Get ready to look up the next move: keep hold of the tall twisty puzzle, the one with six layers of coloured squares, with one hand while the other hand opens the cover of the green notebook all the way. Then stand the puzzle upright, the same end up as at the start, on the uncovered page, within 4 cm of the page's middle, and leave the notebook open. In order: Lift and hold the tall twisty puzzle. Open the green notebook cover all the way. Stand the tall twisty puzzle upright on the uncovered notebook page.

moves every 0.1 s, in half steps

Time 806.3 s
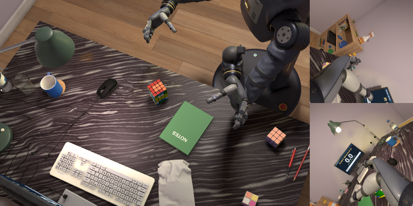C565 R465810470522499403403501478096t515488623i521606624m504606625r487607622l472604602e521863567 L521771361435491425427480565096t515512623i521394624m504394625r487393622l472396602e546850405

hold
Lm500502500
Li498500500m500519499r500511501l500502501
Li496500500m500544485r500542494l502524507
Li495500500m502555462r502563467l506554496
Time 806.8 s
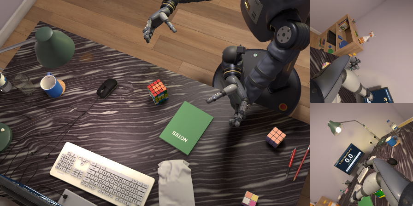C565 R465810470522499403403501478096t515488623i521606624m504606625r487607622l472604602e521863567 L521771361435491424427480565086t515512623i518395624m504428617r487423620l473411608e546850405

Lm502541456r503551448l507561468
Li498500500m502517469r502523457l505538455
Ll501511465
Lm500501494l500500486
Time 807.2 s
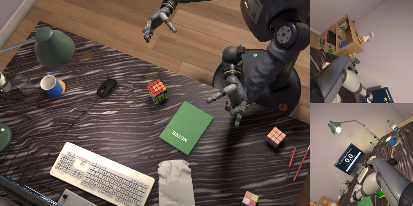C565 R465810470522499403402501478096t515488623i521606624m504606625r487607622l472604602e521863567 L521771361435491424427480565072t515512623i516395624m506456578r490461571l478462564e546850405

Lm500500496r500500498l500499494
Lr500500498
Ri501500500r500489501l500498501 Lr500500498
Ri502500500m501500500r500458494l502476507 Lr500500498
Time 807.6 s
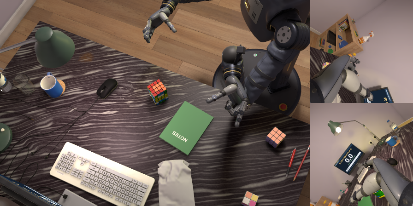C565 R465810470522499403402501478096t515488623i522605624m504606625r487599622l472602603e521863567 L521771361435491425427480565072t515512623i515395624m506456575r490461568l478461560e546850405

Ri502500500m502500500r502437467l506446496
Rm502500500r503450448l507439468 Lr500500498
Rr502477457l505462455 Lr500499499
Rl501489465 Lr500499499
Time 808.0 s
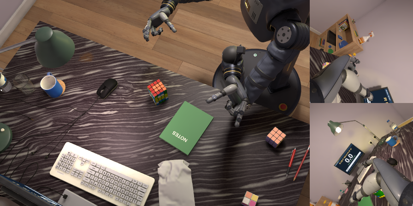C565 R465810470522499403402501478096t515488623i523606624m506606625r490540572l479538570e521863567 L521771361435491424427480565072t515512623i515395624m506456575r490460567l478461560e546850405

Rl500500486
Rr500500498l500501494
R499502498r500500498 L496500500499502498500
R500504496504498502500r500500498 L488500503498504494500t500499500i500501500e493502512
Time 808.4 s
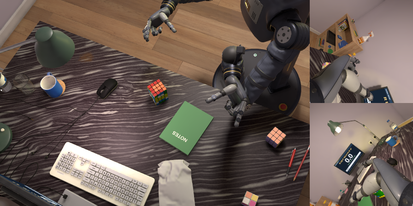C565 R465811470522499403403501478096t515488623i523606624m506606625r490539569l478539560e521863567 L520771361434492425427481566072t515512623i515395624m506456575r490460566l478461560e546850405

R496508490508498505500r500500498 L475500506498510485500t500496501i500503501m500500499l501500499e491500513
R494514487512498504500 L463500512496514479500t500492502i500508502m500500498r500500498l501500498
R494518483515496505500r500500498 L455500515494518475500t500494502i500506502
R494518480515496505500r500501499 L454500513493518471500t500497501i500503501r500500499l500500499
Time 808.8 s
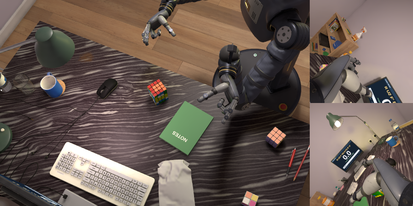C565 R464814467525509404403499475096t515488623i523606624m506606625r490539567l478539560e517861567 L511772364426501433433495574062t515506625i516401626m506456573r490460565l479461558e545849407

R493520478515496505500r500501499 L453502516492518469500t500502499i500497499m500500501r500500501l500500501
R492518479514496507500 L454506517493520471500t500502499i500498499
R493518481516496506500 L454508517493520471500e505494485
R494518480516496506500 L455508519491518470500t500499500i500501500
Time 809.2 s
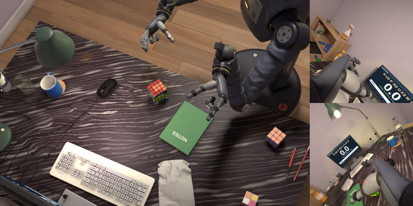C565 R462819462527521406404498472096t515488623i523606624m506606625r490540566l478539560e513858566 L501773368419515444445514583065t515507624i516399625m506456574r490460566l479461559e545848405

R494520480516496506500 L458510520491518470500
R494520480516496506500 L461512520491518470500t500498500i500502500
R493518481516496506500 L461514520491518470500
R493518478515494505500 L462514522491518470500i499502500
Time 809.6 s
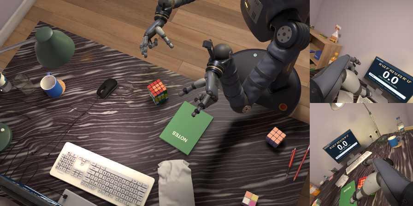C565 R461824458529533410405497468096t515488623i523606624m506606625r490540566l478539560e508856564 L491777373417530453462531587061t515505624i516402625m506456574r490460566l479461559e545847402

R492520479515496505500 L464516521490518473500t499498500
R493518481514496507500 L465518520489518471500i500502500e506494484
R494518480514496507500 L468520520489518471500t500495501i500505501e505492482
R493518478516496506500 L469520522489518471500t500499500i500501500e503492486
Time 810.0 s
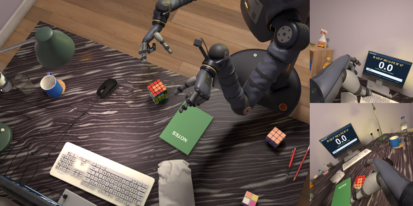C565 R459829453530545416406497465096t515488623i523606624m506606625r490540566l478539560e503853561 L484782378419544461482545588056t515502625i515406626m506456574r490460566l479461559e546846400

R493520478516496506500 L471522521489518471500t500497500i500503500
R494520480516496506500 L472522520489518471500t500493501i500507501m500500498r500500498l500500499
R494518480516496506500 L474524522489518471500t500496500i500504500m500501500r501500500l501500500
R493518478516496506500 L476524522489518471500t500489501i500510501m500500498r500500498l500500498
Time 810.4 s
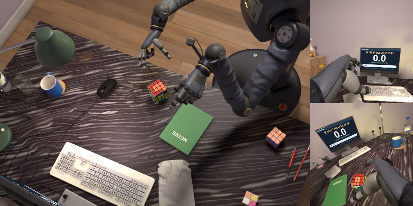C565 R458833449531556423408497461096t515488623i523606624m506606625r490540566l478539560e499850557 L478787383426558467505554584048t515496625i515411626m506457573r490460565l479461559e546844397

R493518478515496505500 L478526521489516471500t500500499i500500499m500500501r500500501l500500501
R494520480516496506500 L479528518487516473500t500503499i500497499
R494520480514496507500 L480528520487518473500t500505499i500495499
R493518478514496507500 L481528519489518471500i500498499
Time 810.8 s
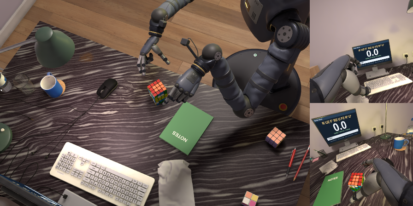C565 R456838444530566431409498458096t515488623i523606624m506606625r490540566l478539560e495846553 L474794388436570469527558576049t515497624i515410625m506456574r490460566l478461560e547843395

R493518478516496506500e489488471 L483528518489518471500t499499499i500501499
R493520478516496506500 L486530519487518473500t500499499
R496520479515496505500 L489532516487518473500t500497498i500501500
R494520480515496505500 L489532516487518473500t500494501i500506501m500500499r500500499l501500499
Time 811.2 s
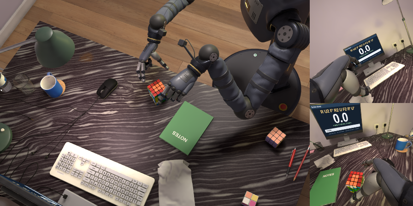C565 R455843440530574440411499455096t515488623i523606624m506606625r490540566l478539560e493843547 L471801391448580470549557565046t515495623i515411624m506456574r490460566l478461560e548842393

R494518480514496507500 L491532515487518473500t500500499i500502496m500500501r500500501l501500500e508490483
R494518480514496507500e485478481 L493530514488518474500t500497499i500502500r500500501
R495514484512496504500e486478485 L496524509492514479500t501491500i501507500m500500499r500500499l500500499
R495510489508498502500e491486489 L498516508493510485500t500501498i500499497m501500500r500500499l499500500
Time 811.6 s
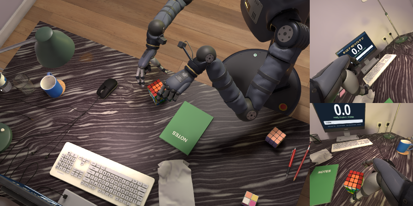C565 R453847437528581449412500452096t515488623i523606624m506606625r490540566l478539560e490839543 L470808394459585468566552554036t515488623i516418624m506456574r490460566l479461559e549840390

R498506494504500502500 L499508506497506492500t500499500i500502499m500500499l499500500
Lt501491500i501509499m500500498r500499498l500500498
L500500500t500503498i500497498m500500501r500500501l501500500
Lt500501500i500499499m500500501r500500501
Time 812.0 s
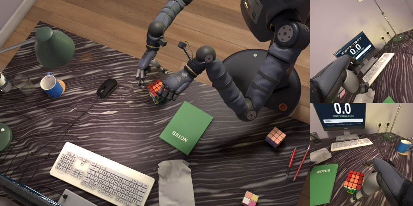C565 R453847436528582450412500452096t515488623i523606624m506606625r490540566l478539560e489838542 L470808394460586468568551553035t516488622i516419621m506456573r490460565l479461558e549839390

Lt500495500i500504499m500500499r500500499l501500499
R502502499 L499504503499502498500t499503497i499496499m500500501r500500501l500500501
R504508495t500501500i500498501m500499500e497496502 L499508503497504495500t500501499i500498501m500501500r499500500
R508518490t500503501i500497501m500498500l501500499 L499514506494508487500t500497499i500502500m500500498r500500499l500500499
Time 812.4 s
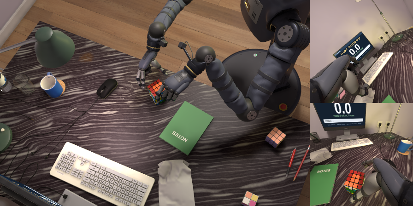C565 R454849435527582450412500452096t515488623i523605625m506606625r490540566l478539560e489838542 L470810395462587468571550550037t515489621i515417621m506457574r490460566l479461559e549840390

R509530487t500508502i500493502m500496500r500500498l501500498e502502499 L498522508493512481500t500503497i500499495m500500501r500500501l500500501
R511536484t500502501i501499500m500497500r500500499l501500500e503504498 L499528510490516478500t500501497i500497500m500500501r500500501l500500501
R509534485e502502499 L502530511489518476500t500497498i500502500m500500499r500500499l500500499
R509528487r500500501l500500501e502502499 L502530511489518476500t500500494i500500495m500500501r500500501l501500500
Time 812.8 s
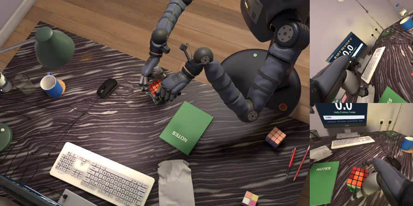C565 R456856432528582450412500452096t515492624i524602625m506603625r490540566l479539559e490839542 L470816397473590465584540537034t515486618i515419620m506457573r490460565l478461559e550838388

R506522491i500501500e502504499 L501530509490518478500t500497499i500505497m500500499r500500499l500500499
R506518494e502502499 L502524506493514481500t500504497i500497495m500500501r500500501l500500501
R502512496e498496501 L503516505494510487500t500500499i500500499
R502506499e495494503 L502508503497506492500t500494498i500506499m500500498r500500498l500500499
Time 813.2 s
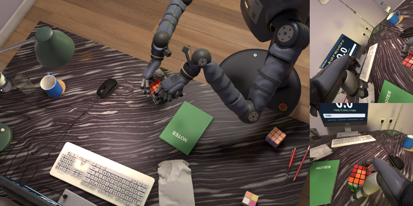C565 R457860431528582450412500452096t515491624i524603625m506603625r490540566l479539560e490839542 L471821398481591462591530527035t515488615i515419615m506457574r490460566l478461559e551837387

Lt499500500i500501499m500500501r500500501l501500500
Lt500496500i500505498m500500499r500500499l501500499
Rt500501500m500499500 Lt500505498i500495499m500500502r500500501l500500501
R500500500t500510500i500491500m500491500 Ll500500501
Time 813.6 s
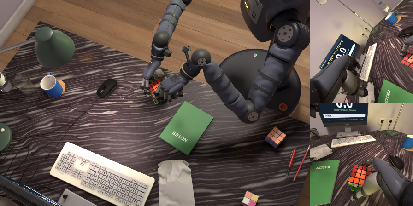C565 R457859431528582450412500452095t515492624i524602625m506602625r490540566l479539560e489838542 L471821398482591462592530526032t515486614i515421613m506457574r490460565l479461559e550837387

Rt500513500i500489500m500488500 Lt500504498
Rt500512500i500490500m500488500
Rt500512500i500490500m500488500
Rt500507500i500489500m500501500
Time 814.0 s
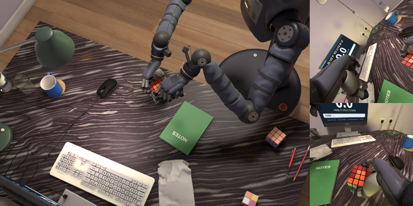C565 R456860431528582450412500452064t515508624i524587626m506587625r490540566l479539560e489838542 L471821398482591462592530527036t515489612i515418614m506457575r490460566l479461560e550837387

Rt500502500i500497500m501500500
Rt500508500m500498500r500500499l500500499
Rt501519499i499496500m500490499r500500497l500500497
Rt502527496i499490500m500487498l501500497
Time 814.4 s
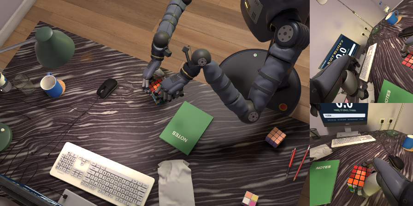C565 R457860431528582450412500452061t515511625i524587626m506587625r490540564l478539558e489838542 L471821398481591462592530527036t515489612i515418614m506457575r490460566l479461560e550837387

Ri499489500m500488498r500500497
Rt502526495i499486499m500485497r500500497l501501497
Ri499485499
Rr500500497
Rm499486498r500501497l500500498
Rt501525496i499487499l500500498 Lt500500499i500500499
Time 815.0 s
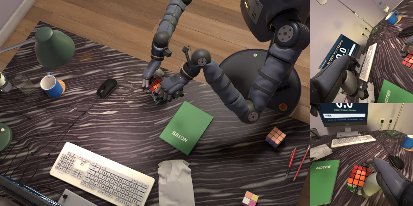C565 R457860431528582450412500452060t515512624i524587626m506587625r490540560l479540554e489838542 L471821398482591462592530527036t515489612i515418614m506457575r490460566l479461560e550837387

R500494500 L501504502499502498500
R500486500t502526496m500486498r500501498l500501498 L503508501497506495500t500499499
R500470500 L507516503494510487500t500498500i500502500m500500499
R500454500 L509524504494516480500t500494499i500505499m500500498r500500498l500500498
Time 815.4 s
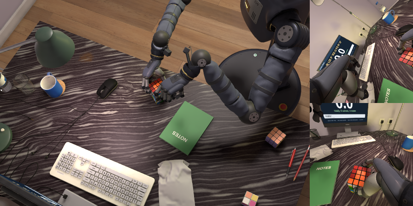C565 R456857431528582450412500452060t514512624i524586625m506587625r490541557l478541552e488837542 L472823398484591461594526522035t515488611i515419613m506457574r490460566l479461560e551837386

R500444504r499501499l500501499 L512530504493522474500t500498500i500502500m500500499r500499500l501500500
R498440508 L513534506490524473500t501493499i501507498m500500498r500500498l500500498
R495446522 L513536506490522473500t500502500i500498500m500500501r500500501l500500501
R492458543 L513536506492522472500t500497500i500503499m500500499r500500499l500500499
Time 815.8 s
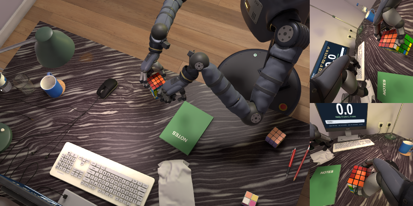C565 R456845433528582450412500452060t514511624i524586625m506586625r490542556l478542551e485832543 L475831399496590456600507504027t516482611i516424611m506457573r490460565l479461558e553836384

R491470546e495496534 L513534506492524472500t500501496i500499496m500500502r500500502l500500501
R494480535 L515532505492524472500t500499499i500501499m500500501r500500501
R497492518 L518532503493524471500t500494498i501505498m500500498r500500498l500499499
R500496507 L520534501494524473500t500501500i500499500m500499500r499500500l500500501
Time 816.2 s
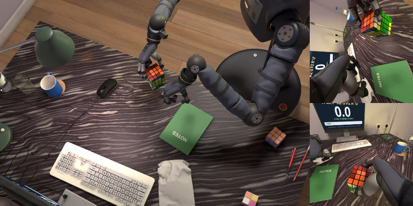C565 R455841440527582450412500452060t514511624i524586625m506586625r490542556l478542551e484831549 L479838400506586450598485486026t515482609i516425610m506457573r490460565l478461559e554835383

L519534500495524474500t501496498i501504497m500500499r500500499l501500499
L517532501497524473500t501503498i500497498m500500502r500500502l501500501
R500498500 L507542507497522476500
L494556513498514485500l500500501
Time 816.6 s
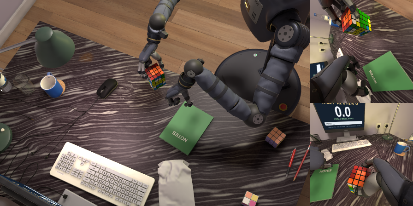C565 R455841441528582450412500452060t514511624i524586625m506586625r490542556l478542551e484831549 L482846400513583445589466470026t517481607i516425607m506457574r490460566l479461559e555835382

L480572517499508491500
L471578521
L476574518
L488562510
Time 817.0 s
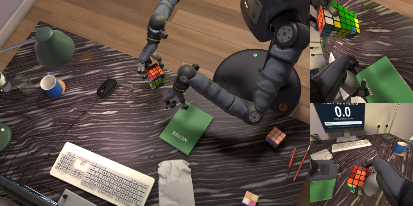C565 R455841440528582450412500452060t514511624i524586625m506586625r490542556l478542551e484831549 L477862404515582444586462467028t517482607i516424607m506456574r490460566l479461560e554840386

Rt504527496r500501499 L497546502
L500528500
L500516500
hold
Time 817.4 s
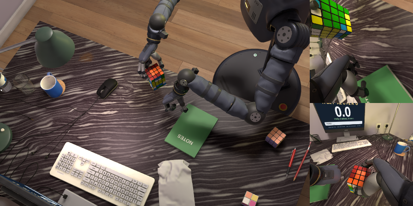C565 R455841440528582450412500452060t516511625i524586625m506586625r490543556l478542551e484831549 L476870404515582444587462467028t517482607i516424607m506456574r490460566l479461560e556842387

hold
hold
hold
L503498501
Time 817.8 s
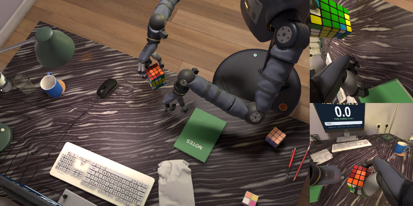C565 R455841440528582450412500452060t516511625i524586625m506586625r490543556l478542551e484831549 L476870404515582444587462467028t517482607i516424607m506456574r490460566l479461560e556842387

L507498496500498500500
Rt502527495 L514500489
L528500480500496500500
L537500472500492500500
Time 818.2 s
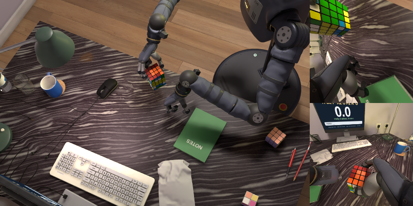C565 R455841440528582450412500452060t516512625i524586625m506586625r490543556l478542551e484831549 L480870402516582445587462469028t517482607i516424607m506456574r490460566l479461560e560842385

L541500467500492500500
L542502469500492500500
L526506481
L510514494
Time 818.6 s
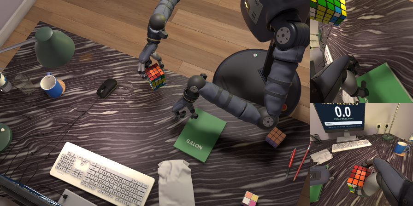C565 R455841440528582450412500452060t516512625i524586625m506586625r490543556l478542551e484831549 L487871396518582446589463474028t517482607i516424607m506456574r490460566l479461560e568842381

L503520498
L505524497
Rt501526495 L508522497
L508518497
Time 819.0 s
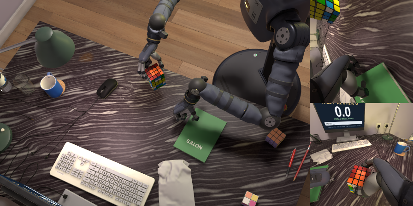C565 R455841440528582450412500452060t516512625i524586625m506586625r490543556l478542551e484831549 L488875395519582446589462474028t517482607i516424607m506456574r490460566l479461560e570843381

L508510495
L510504494
L513500494
L513500494
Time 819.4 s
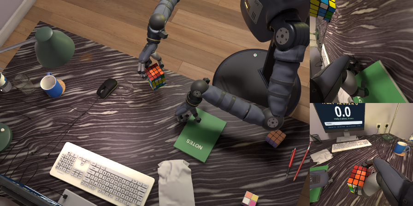C565 R455841440528582450412500452060t515512624i524586625m506587625r490543556l478542551e484831549 L490877394519582446589462474028t517482607i516424607m506456574r490460566l479461560e573843380

L510498494
L508496495
L507492496
L506488498
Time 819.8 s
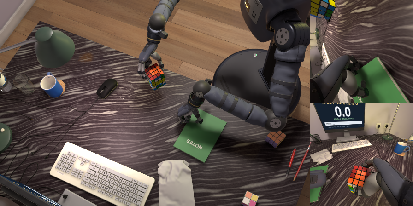C565 R455841440528582450412500452060t515512624i524586625m506587625r490543556l478542551e484831549 L492876392518582446589462474028t517482607i516424607m506456574r490460566l479461560e575842379

L504482500
L505476497
L510466494
L518458491
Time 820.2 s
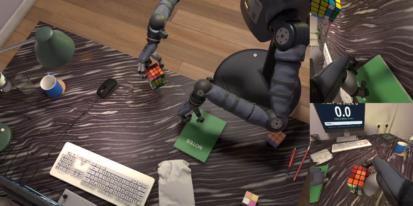C565 R455841440528582450412500452060t515512624i524586625m506587625r490543556l478542551e484831549 L494871392518582446589462474028t517482607i516424607m506456574r490460566l479461560e575840378

L521450489
L525446487
L529440482501498502500
L536438479500498504500
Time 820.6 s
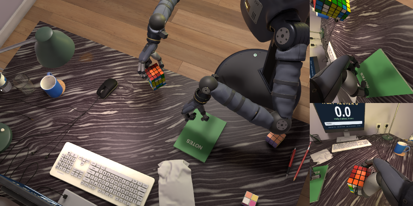C565 R455841440528582450412500452060t515512624i524586625m506587625r490543556l478542551e484831549 L499859388518582446589463474028t517483607i516424607m506456574r490460566l479461560e578835373

L547438473502500506500
L555444467503500508500
L562452463504500510500
L565460464504500510500
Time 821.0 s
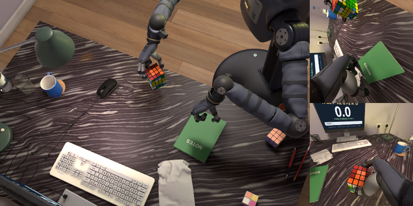C565 R455841440528582450412500452060t515512624i524586625m506587625r490543556l478542551e484831549 L510847381512584447591470473028t517482607i516424607m506456574r490460566l479461560e592825367

L551474472502500506500
L535488480e561432487
L525494484501498502500e553430490
L525494487502498503500e548444498
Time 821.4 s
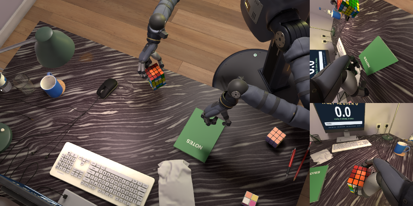C565 R455841440528582450412500452060t515512624i524586625m506587625r490543556l478542551e484831549 L519843376510585448593473473028t517483607i516424607m506456574r490460566l479461560e608809363

L524494489502500503500e536490508
L528496484500502504500
L542500473502502506500
L562506463502498506500
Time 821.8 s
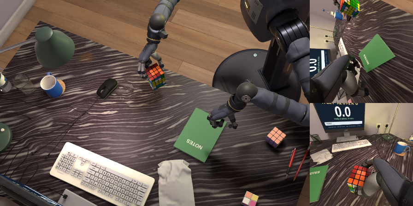C565 R455841440528582450412500452060t515512624i524586625m506587625r490543556l478542551e484831549 L525843372505586450593478471028t517483607i516424607m506456574r490460566l479461560e617817369

L571516459501498509500
L573526458501500509500
L567536460502500506500
L558542465502498506500
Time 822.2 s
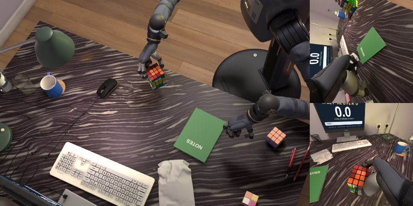C565 R455841440528582450412500452060t515512624i524586625m506587625r490543556l478542551e484831549 L541848363500587451595484472028t517483607i516424607m506456574r490460566l479461560e632836387

L548544472
L540544477
L530538483
L520530490
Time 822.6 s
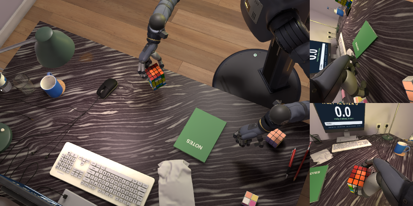C565 R455841440528582450412500452060t515512624i524586625m506587625r490543556l478542551e484831549 L549857358499588452595486472028t517483607i516424607m506456574r490460566l479461560e639842398

L512510492
L505488497
L504464500
L506446498
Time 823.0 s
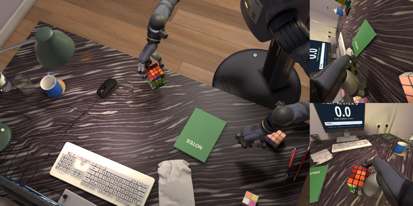C565 R455841440528582450412500452060t515512624i524586625m506587625r490543556l478542551e484831549 L551856357499587452595486472028t517483607i516424607m506456574r490460566l479461560e640841398

L510438501
L510436508
L510442527
L512454545500500500500
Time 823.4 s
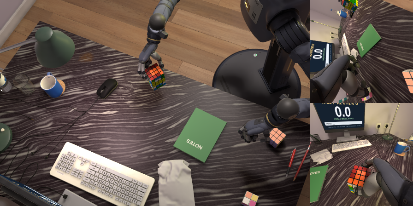C565 R455841440528582450412500452060t515512624i524586625m506587625r490543556l478542551e484831549 L553842359499587452595486472028t517483607i516424607m506456574r490460566l479461560e638838394

L511468543
L508482531
L502492515
L500498504
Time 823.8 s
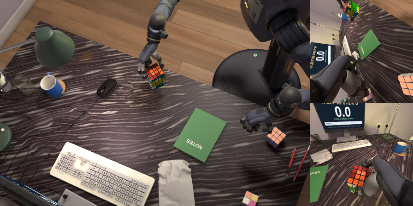C565 R455841440528582450412500452060t515512624i524586625m506587625r490543556l478542551e484831549 L555837366499587451595486472028t517483607i516424607m506456574r490460566l479461560e639837394

hold
Rt503526496i498487500
hold
L490502504
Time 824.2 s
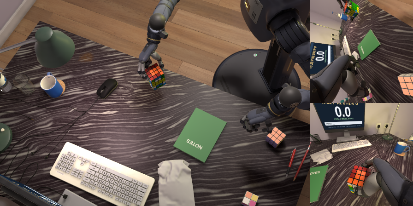C565 R455841440528582450412500452060t515512624i523586626m506586625r490543556l478542551e484831549 L555838366499587452595486472028t517483607i516424607m506456574r490460566l479461560e639837394

L476506511499500498500
L450512522498500494500
L425518531497500492500
L411522535497500492500
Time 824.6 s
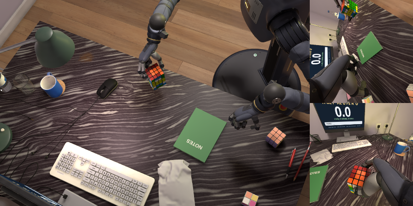C565 R455841440528582450412500452060t515512624i523586626m506586625r490543556l478542551e484831549 L542841372503587450594481473028t517483607i516424607m506456574r490460566l479461560e633831384

L408524538497500492500
L424520534498500494500
L447514524500502496500
L456510521
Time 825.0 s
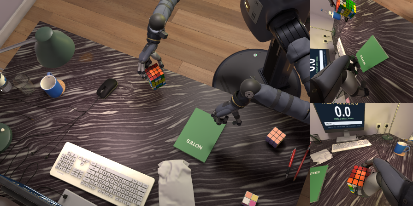C565 R455841440528582450412500452060t515512624i523586626m506586625r490543556l478542551e484831549 L528845378508586449593475473028t517483607i516424607m506456574r490460566l479461560e620812368

L459508517499500498500e448374460
L459510514e431326470
L454512517501500497500e411326488
L450512522500500496500e394374501
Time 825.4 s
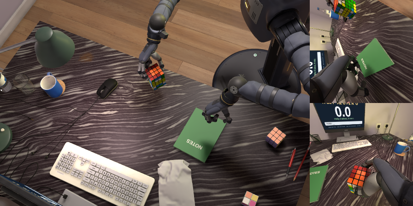C565 R455841440528582450412500452060t515512624i523586626m506586625r490543556l478542551e484831549 L518847381511584447592472474028t517483607i516424607m506456574r490460566l479461560e604778361

L447514524500500496500e394416508
Rt501526495 L438516525500500496500
L422520533500502493500
L410526541500502493500
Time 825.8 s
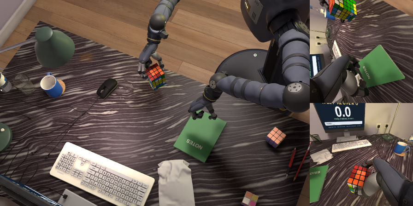C565 R455841440528582450412500452060t515512624i523586626m506587625r490543556l478542551e484831549 L503851388515583447590466474028t517483607i516424607m506456574r490460566l479461560e577761366

L408532542497500492500
L424540534498500494500
L454548520
L481554507500500500500
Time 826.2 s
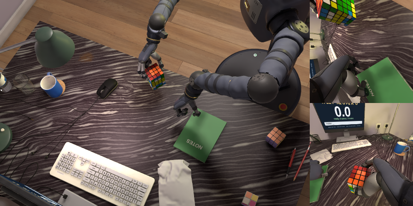C565 R455841441528582450412500452060t514512624i523586626m506587625r490543556l478542551e484831549 L489861394519582446589462474028t517483607i516424607m506456574r490460566l479461560e552761375

L496554500
L500544500
L502530499
L502516499
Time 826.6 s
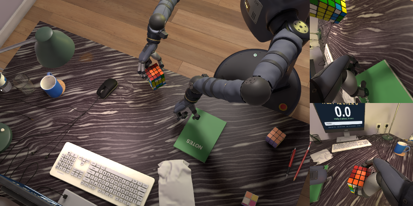C565 R455841440528582450412500452060t514512624i523586626m506587625r490543556l478542551e484831549 L489870394519582446589462474028t517483607i516424607m506456574r490460566l479461560e547767376

hold
L501500502
hold
hold
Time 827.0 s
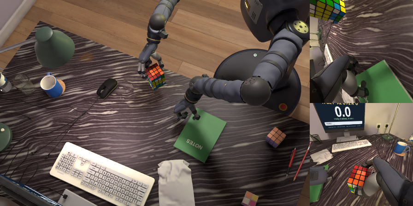C565 R455841440528582450412500452060t514512624i523586626m506587625r490543556l478542551e484831549 L489870394519582446589462474028t517483607i516424607m506456574r490460566l479461560e547767376

L500506500
L502516499
L503524498e487500509
L505526497e479492516
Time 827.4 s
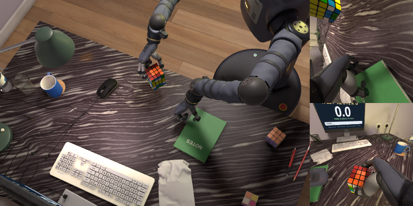C565 R455841440528582450412500452060t514512624i523586626m506587625r490543556l478542551e484831549 L490874394519582446589462474028t517483607i516424607m506456574r490460566l479461560e546768377

L505520497e483494514
L508518497e489496509
L511512495e498502501
L513504494e505498497
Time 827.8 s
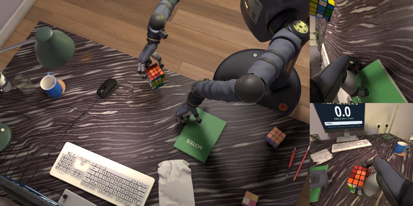C565 R455841440528582450412500452060t514512624i523586626m506587625r490543556l478542551e484831549 L491878393519582446589462474028t517483607i516424607m506456574r490460566l479461560e543767379

L513502494e507498496
L512500492e510498494
L510500494i500499501e510498494
L510498496e508498495
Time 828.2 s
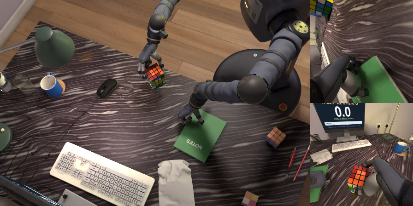C565 R455841440528582450412500452060t514512624i523586626m506587625r490543556l478542551e484831549 L493878392519582446589463474028t517483607i516423607m506456574r490460566l479461560e545767377

L508494497e508498495
L505492497i500501500
L503488498
L503486498
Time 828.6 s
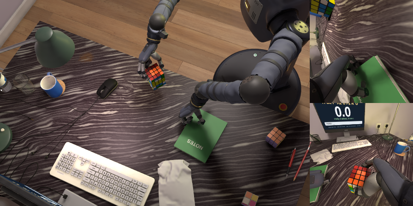C565 R455841440528582450412500452060t514512624i523586626m506587625r490543556l478542551e484831549 L494876391519582446589462474028t517483607i516422608m506456574r490460566l479461560e547766377

L505482497i500502499
L508476497
L511468495
L515460493i500499500
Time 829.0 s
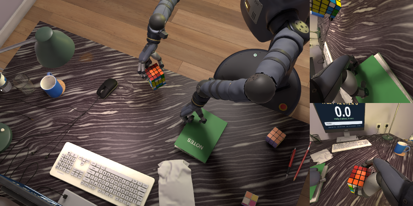C565 R455841440528582450412500452060t514512624i523586626m506587625r490543556l478542551e484831549 L496870390519582446589462474028t517483607i516424607m506456574r490460566l479461560e550762376

L520452490e543472489
L524446485e561482477
L530440481501500502500e576484475
L533440481502500503500e578480481
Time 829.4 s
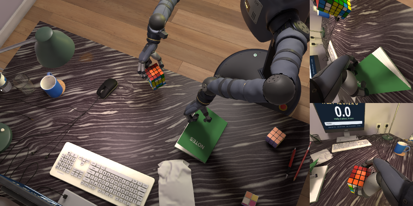C565 R455841440528582450412500452060t514512624i523586626m506587625r490543556l478542551e484831549 L502858386517582446590464474028t517483607i516423607m506456574r490460566l479461560e563757372

L521462489
Li500501500
hold
hold
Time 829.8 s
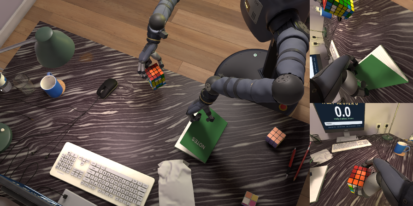C565 R455841440528582450412500452060t514512624i523586626m506587625r490543556l478542551e484831549 L503855386517583446590464474028t517483607i516423607m506456574r490460566l479461560e569755370

hold
L528474484500500504500
L552450469501500509500
L566450462502500511500
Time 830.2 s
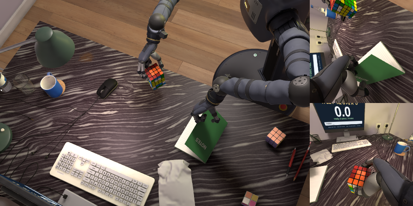C565 R455841441528582450412500452060t514512624i523586626m506587625r490543556l478542551e484831549 L510848381513584447591469473028t517483607i516423607m506457574r490460566l479461560e581756368

L570460460504500510500e647556477
L559476467502500506500e623568485
L546488475500500504500e580534503
L541492479499500503500e558476520
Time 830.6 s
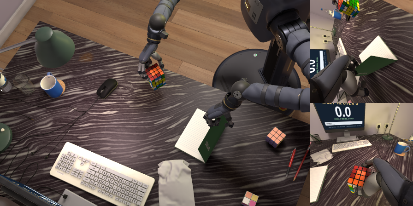C565 R455841440528582450412500452060t514512624i523586626m506587625r490543556l478542551e484831549 L522843375508586449593475472028t517483607i516423607m506457574r490460566l479461560e608766365

L548496474500500504500e550446534
L561502466502498506500
Rt503526495i500487499 L571510459503498508500
L575520457503500508500
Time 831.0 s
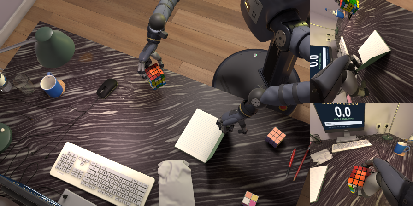C565 R455841440528582450412500452060t514512624i523586626m506587625r490543556l478542551e484831549 L535844367503587450594481472028t517483607i516423607m506457574r490460566l479461560e620754374

L570530458503500508500
L563540462503498508500
L557544466502498506500
L548546474501500502500
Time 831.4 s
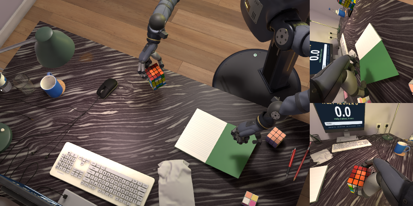C565 R455841440528582450412500452060t515512624i524586626m506587625r490543556l478542551e484831549 L548853359498587451595487472028t517483607i516423607m506457574r490460566l479461560e629753379

L538544481
L525536487
L515522490
L510502494
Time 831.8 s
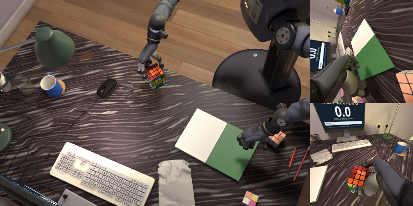C565 R455841440528582450412500452060t515512624i524586626m506587625r490543556l478542551e484831549 L553859356499588452595486472028t517483607i516423607m506457574r490460566l479461560e632758378

L508480497
L506456498
L507440500
L509436506
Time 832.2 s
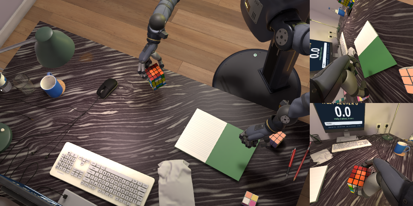C565 R455841440528582450412500452060t515512624i524586626m506587625r490543556l478542551e484831549 L554849355499587451595486472028t517483607i516423607m506456574r490460566l479461560e629746384

L510438515
L510446534
L510458546
L509474540
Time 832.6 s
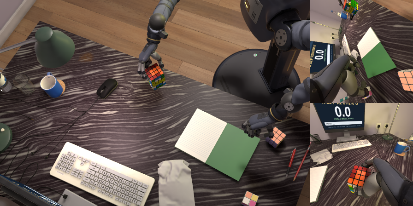C565 R455841441528582450412500452060t515512624i524586626m506587625r490543556l478542551e484831549 L556839363499587451595486472028t517483607i516423607m506457574r490460566l479461560e627733395

L506486525
hold
L499500503
L500500500
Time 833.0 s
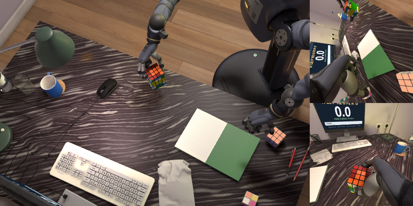C565 R455841440528582450412500452060t515512624i524586626m506587625r490543556l478542551e484831549 L557838365499587452595486472028t517483607i516423607m506456574r490460566l479461560e628731398

hold
R503498498
R511498488
R523500473
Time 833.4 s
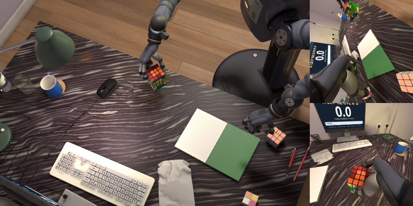C565 R456841439528582450412500452060t515512624i524586626m506587625r490543556l478542551e485831548 L557838365499587452595486472028t517483607i516423607m506457574r490460566l479461560e628731398

R538502452
R552504436
R558502427e499486446
R560504426e490468447
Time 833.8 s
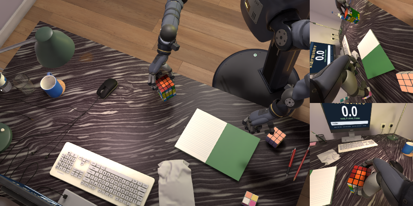C565 R467842424528582450412500452060t515512624i524586626m506587625r490543556l478542551e485831538 L557838365499587452595486472028t517483607i516423607m506457574r490460566l479461560e628731398

R560504426e497472443
R561504428t504526496m499486498e507480434
R561502425e510476434
R561502425e512472433
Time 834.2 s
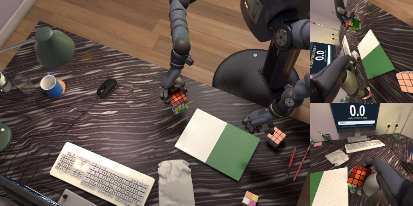C565 R481843407528582450412500452060t516511624i524586626m505586625r490543556l478542551e485825524 L557838365499587452595486472028t517483607i516423607m506456574r490460566l479461560e628731398

R562504427e509458432
R561504428e509444432
R560502426e516436428
R558504427t501527495e523434428
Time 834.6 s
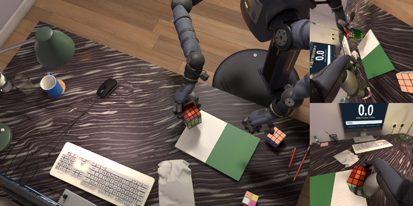C565 R494845390528582450412500452060t516511624i523586625m505586625r490543556l478542551e488814508 L557838365499587451595486472028t517483607i516423607m506456574r490460566l479461560e628731398

R556512431e533446429
R547520444e539478442
R527534468
R509544492
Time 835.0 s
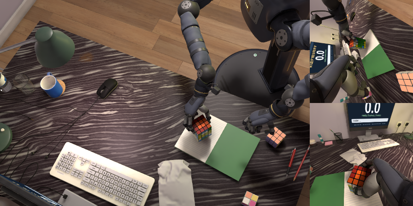C565 R502851380528582450412500452060t516511624i523586626m505586625r490543556l478542551e495808496 L557838365499588452595486472028t517483607i516423607m506457574r490460566l479461560e628731398

R498538501e509528499
R499524503e507526500
R501514502
R501506502
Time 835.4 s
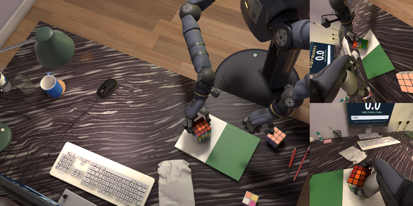C565 R502856380528582450412500452060t515511624i523586625m505586625r490543556l478542551e497813496 L557838365499587452595486472028t517483607i516423607m506457574r490460566l479461560e628731398

hold
Rt501527495m501487497
R500500500
hold
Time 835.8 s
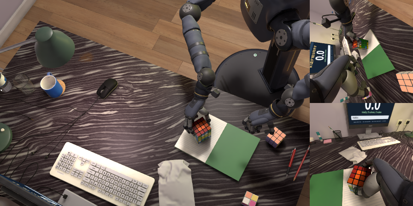C565 R502856380528582450412500452060t515511624i524586625m506586625r490543556l478542551e497813496 L557838365499587452595486472028t517483607i516423607m506457574r490460566l479461560e628731398

R500500500t501518498i499492500m500491499
Rt501504500i500498500m500498500
Rt501499500i500501500m499501500
Rt501498500i500502500m499502500
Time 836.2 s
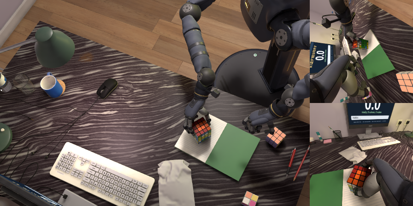C565 R502857380528582450412500452063t515509624i524588625m506588625r490543556l478542551e497813496 L557838365499587452595486472028t517483607i516423607m506457574r490460566l479461560e628731398

Rt500497500i500504500m500503500
Rt500494500i500505500m500505500r500500501l500500501
Rt500485500i500513500m500513500r500499504l500498504
Rt500485500i500512500m500515500r500497505l500499503
Rt500488499i500506500m500509500r500498506l500499504
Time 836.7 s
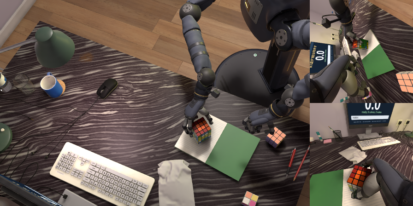C565 R502857380528582450412500452091t515495625i524601626m506601626r490541559l478540554e497813496 L557838365499587452595486472028t517483607i516423607m506457574r490460566l479461560e628731398

Ri500501500r500500504
R501498502t500499500r500500504l501498504
R499488506i500501500
R494476509r500500502l501499503
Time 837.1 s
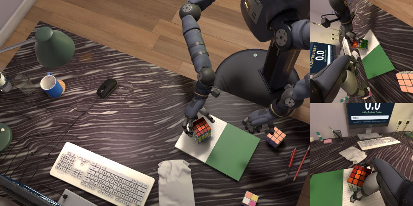C565 R502856380528582450412500452096t515491624i524602626m506603626r490540564l478539558e497813496 L557838365499588452595486472028t517483607i516423607m506456574r490460566l479461560e628731398

R491458515r500500502
R489446524
R489442538
R491446553e457456544
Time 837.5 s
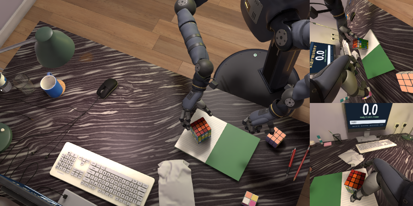C565 R500845386527582449412500452096t515491624i524601626m506603626r490540566l479539559e491808501 L557838365499588452595486472028t517483607i516423607m506457574r490460566l479461560e628731398

R492456569e453456556
R494464580
R495468581
R496472571
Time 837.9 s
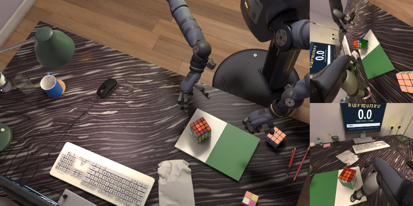C565 R499836402527582449412499452096t515491624i524601626m506603626r490540566l479539559e482801515 L557838365499588452595486472028t517483607i516423607m506457574r490460566l479461560e628731398

R497482552
R499490532
R501494513
hold
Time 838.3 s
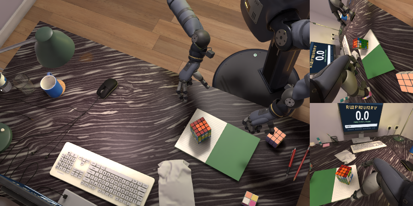C565 R498833410527582449412500452096t515491624i524601626m506603626r490540566l479539559e479799522 L557838365499587452595486472028t517483607i516423607m506456574r490460566l479461560e628731398

hold
hold
hold
hold
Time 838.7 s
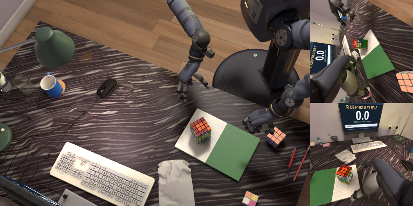C565 R499833410528582450412500452096t515491624i524601626m506603626r490540566l479539559e479799522 L557838365499587452595486472028t517483607i516423607m506456574r490460566l479461560e628731398

hold
hold
hold
hold
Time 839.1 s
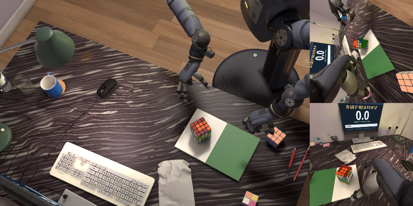C565 R499833410528582450412500452096t515491624i524601626m506603626r490540566l479539559e479799522 L557838365499587452595486472028t517483607i516423607m506457574r490460566l479461560e628731398

done
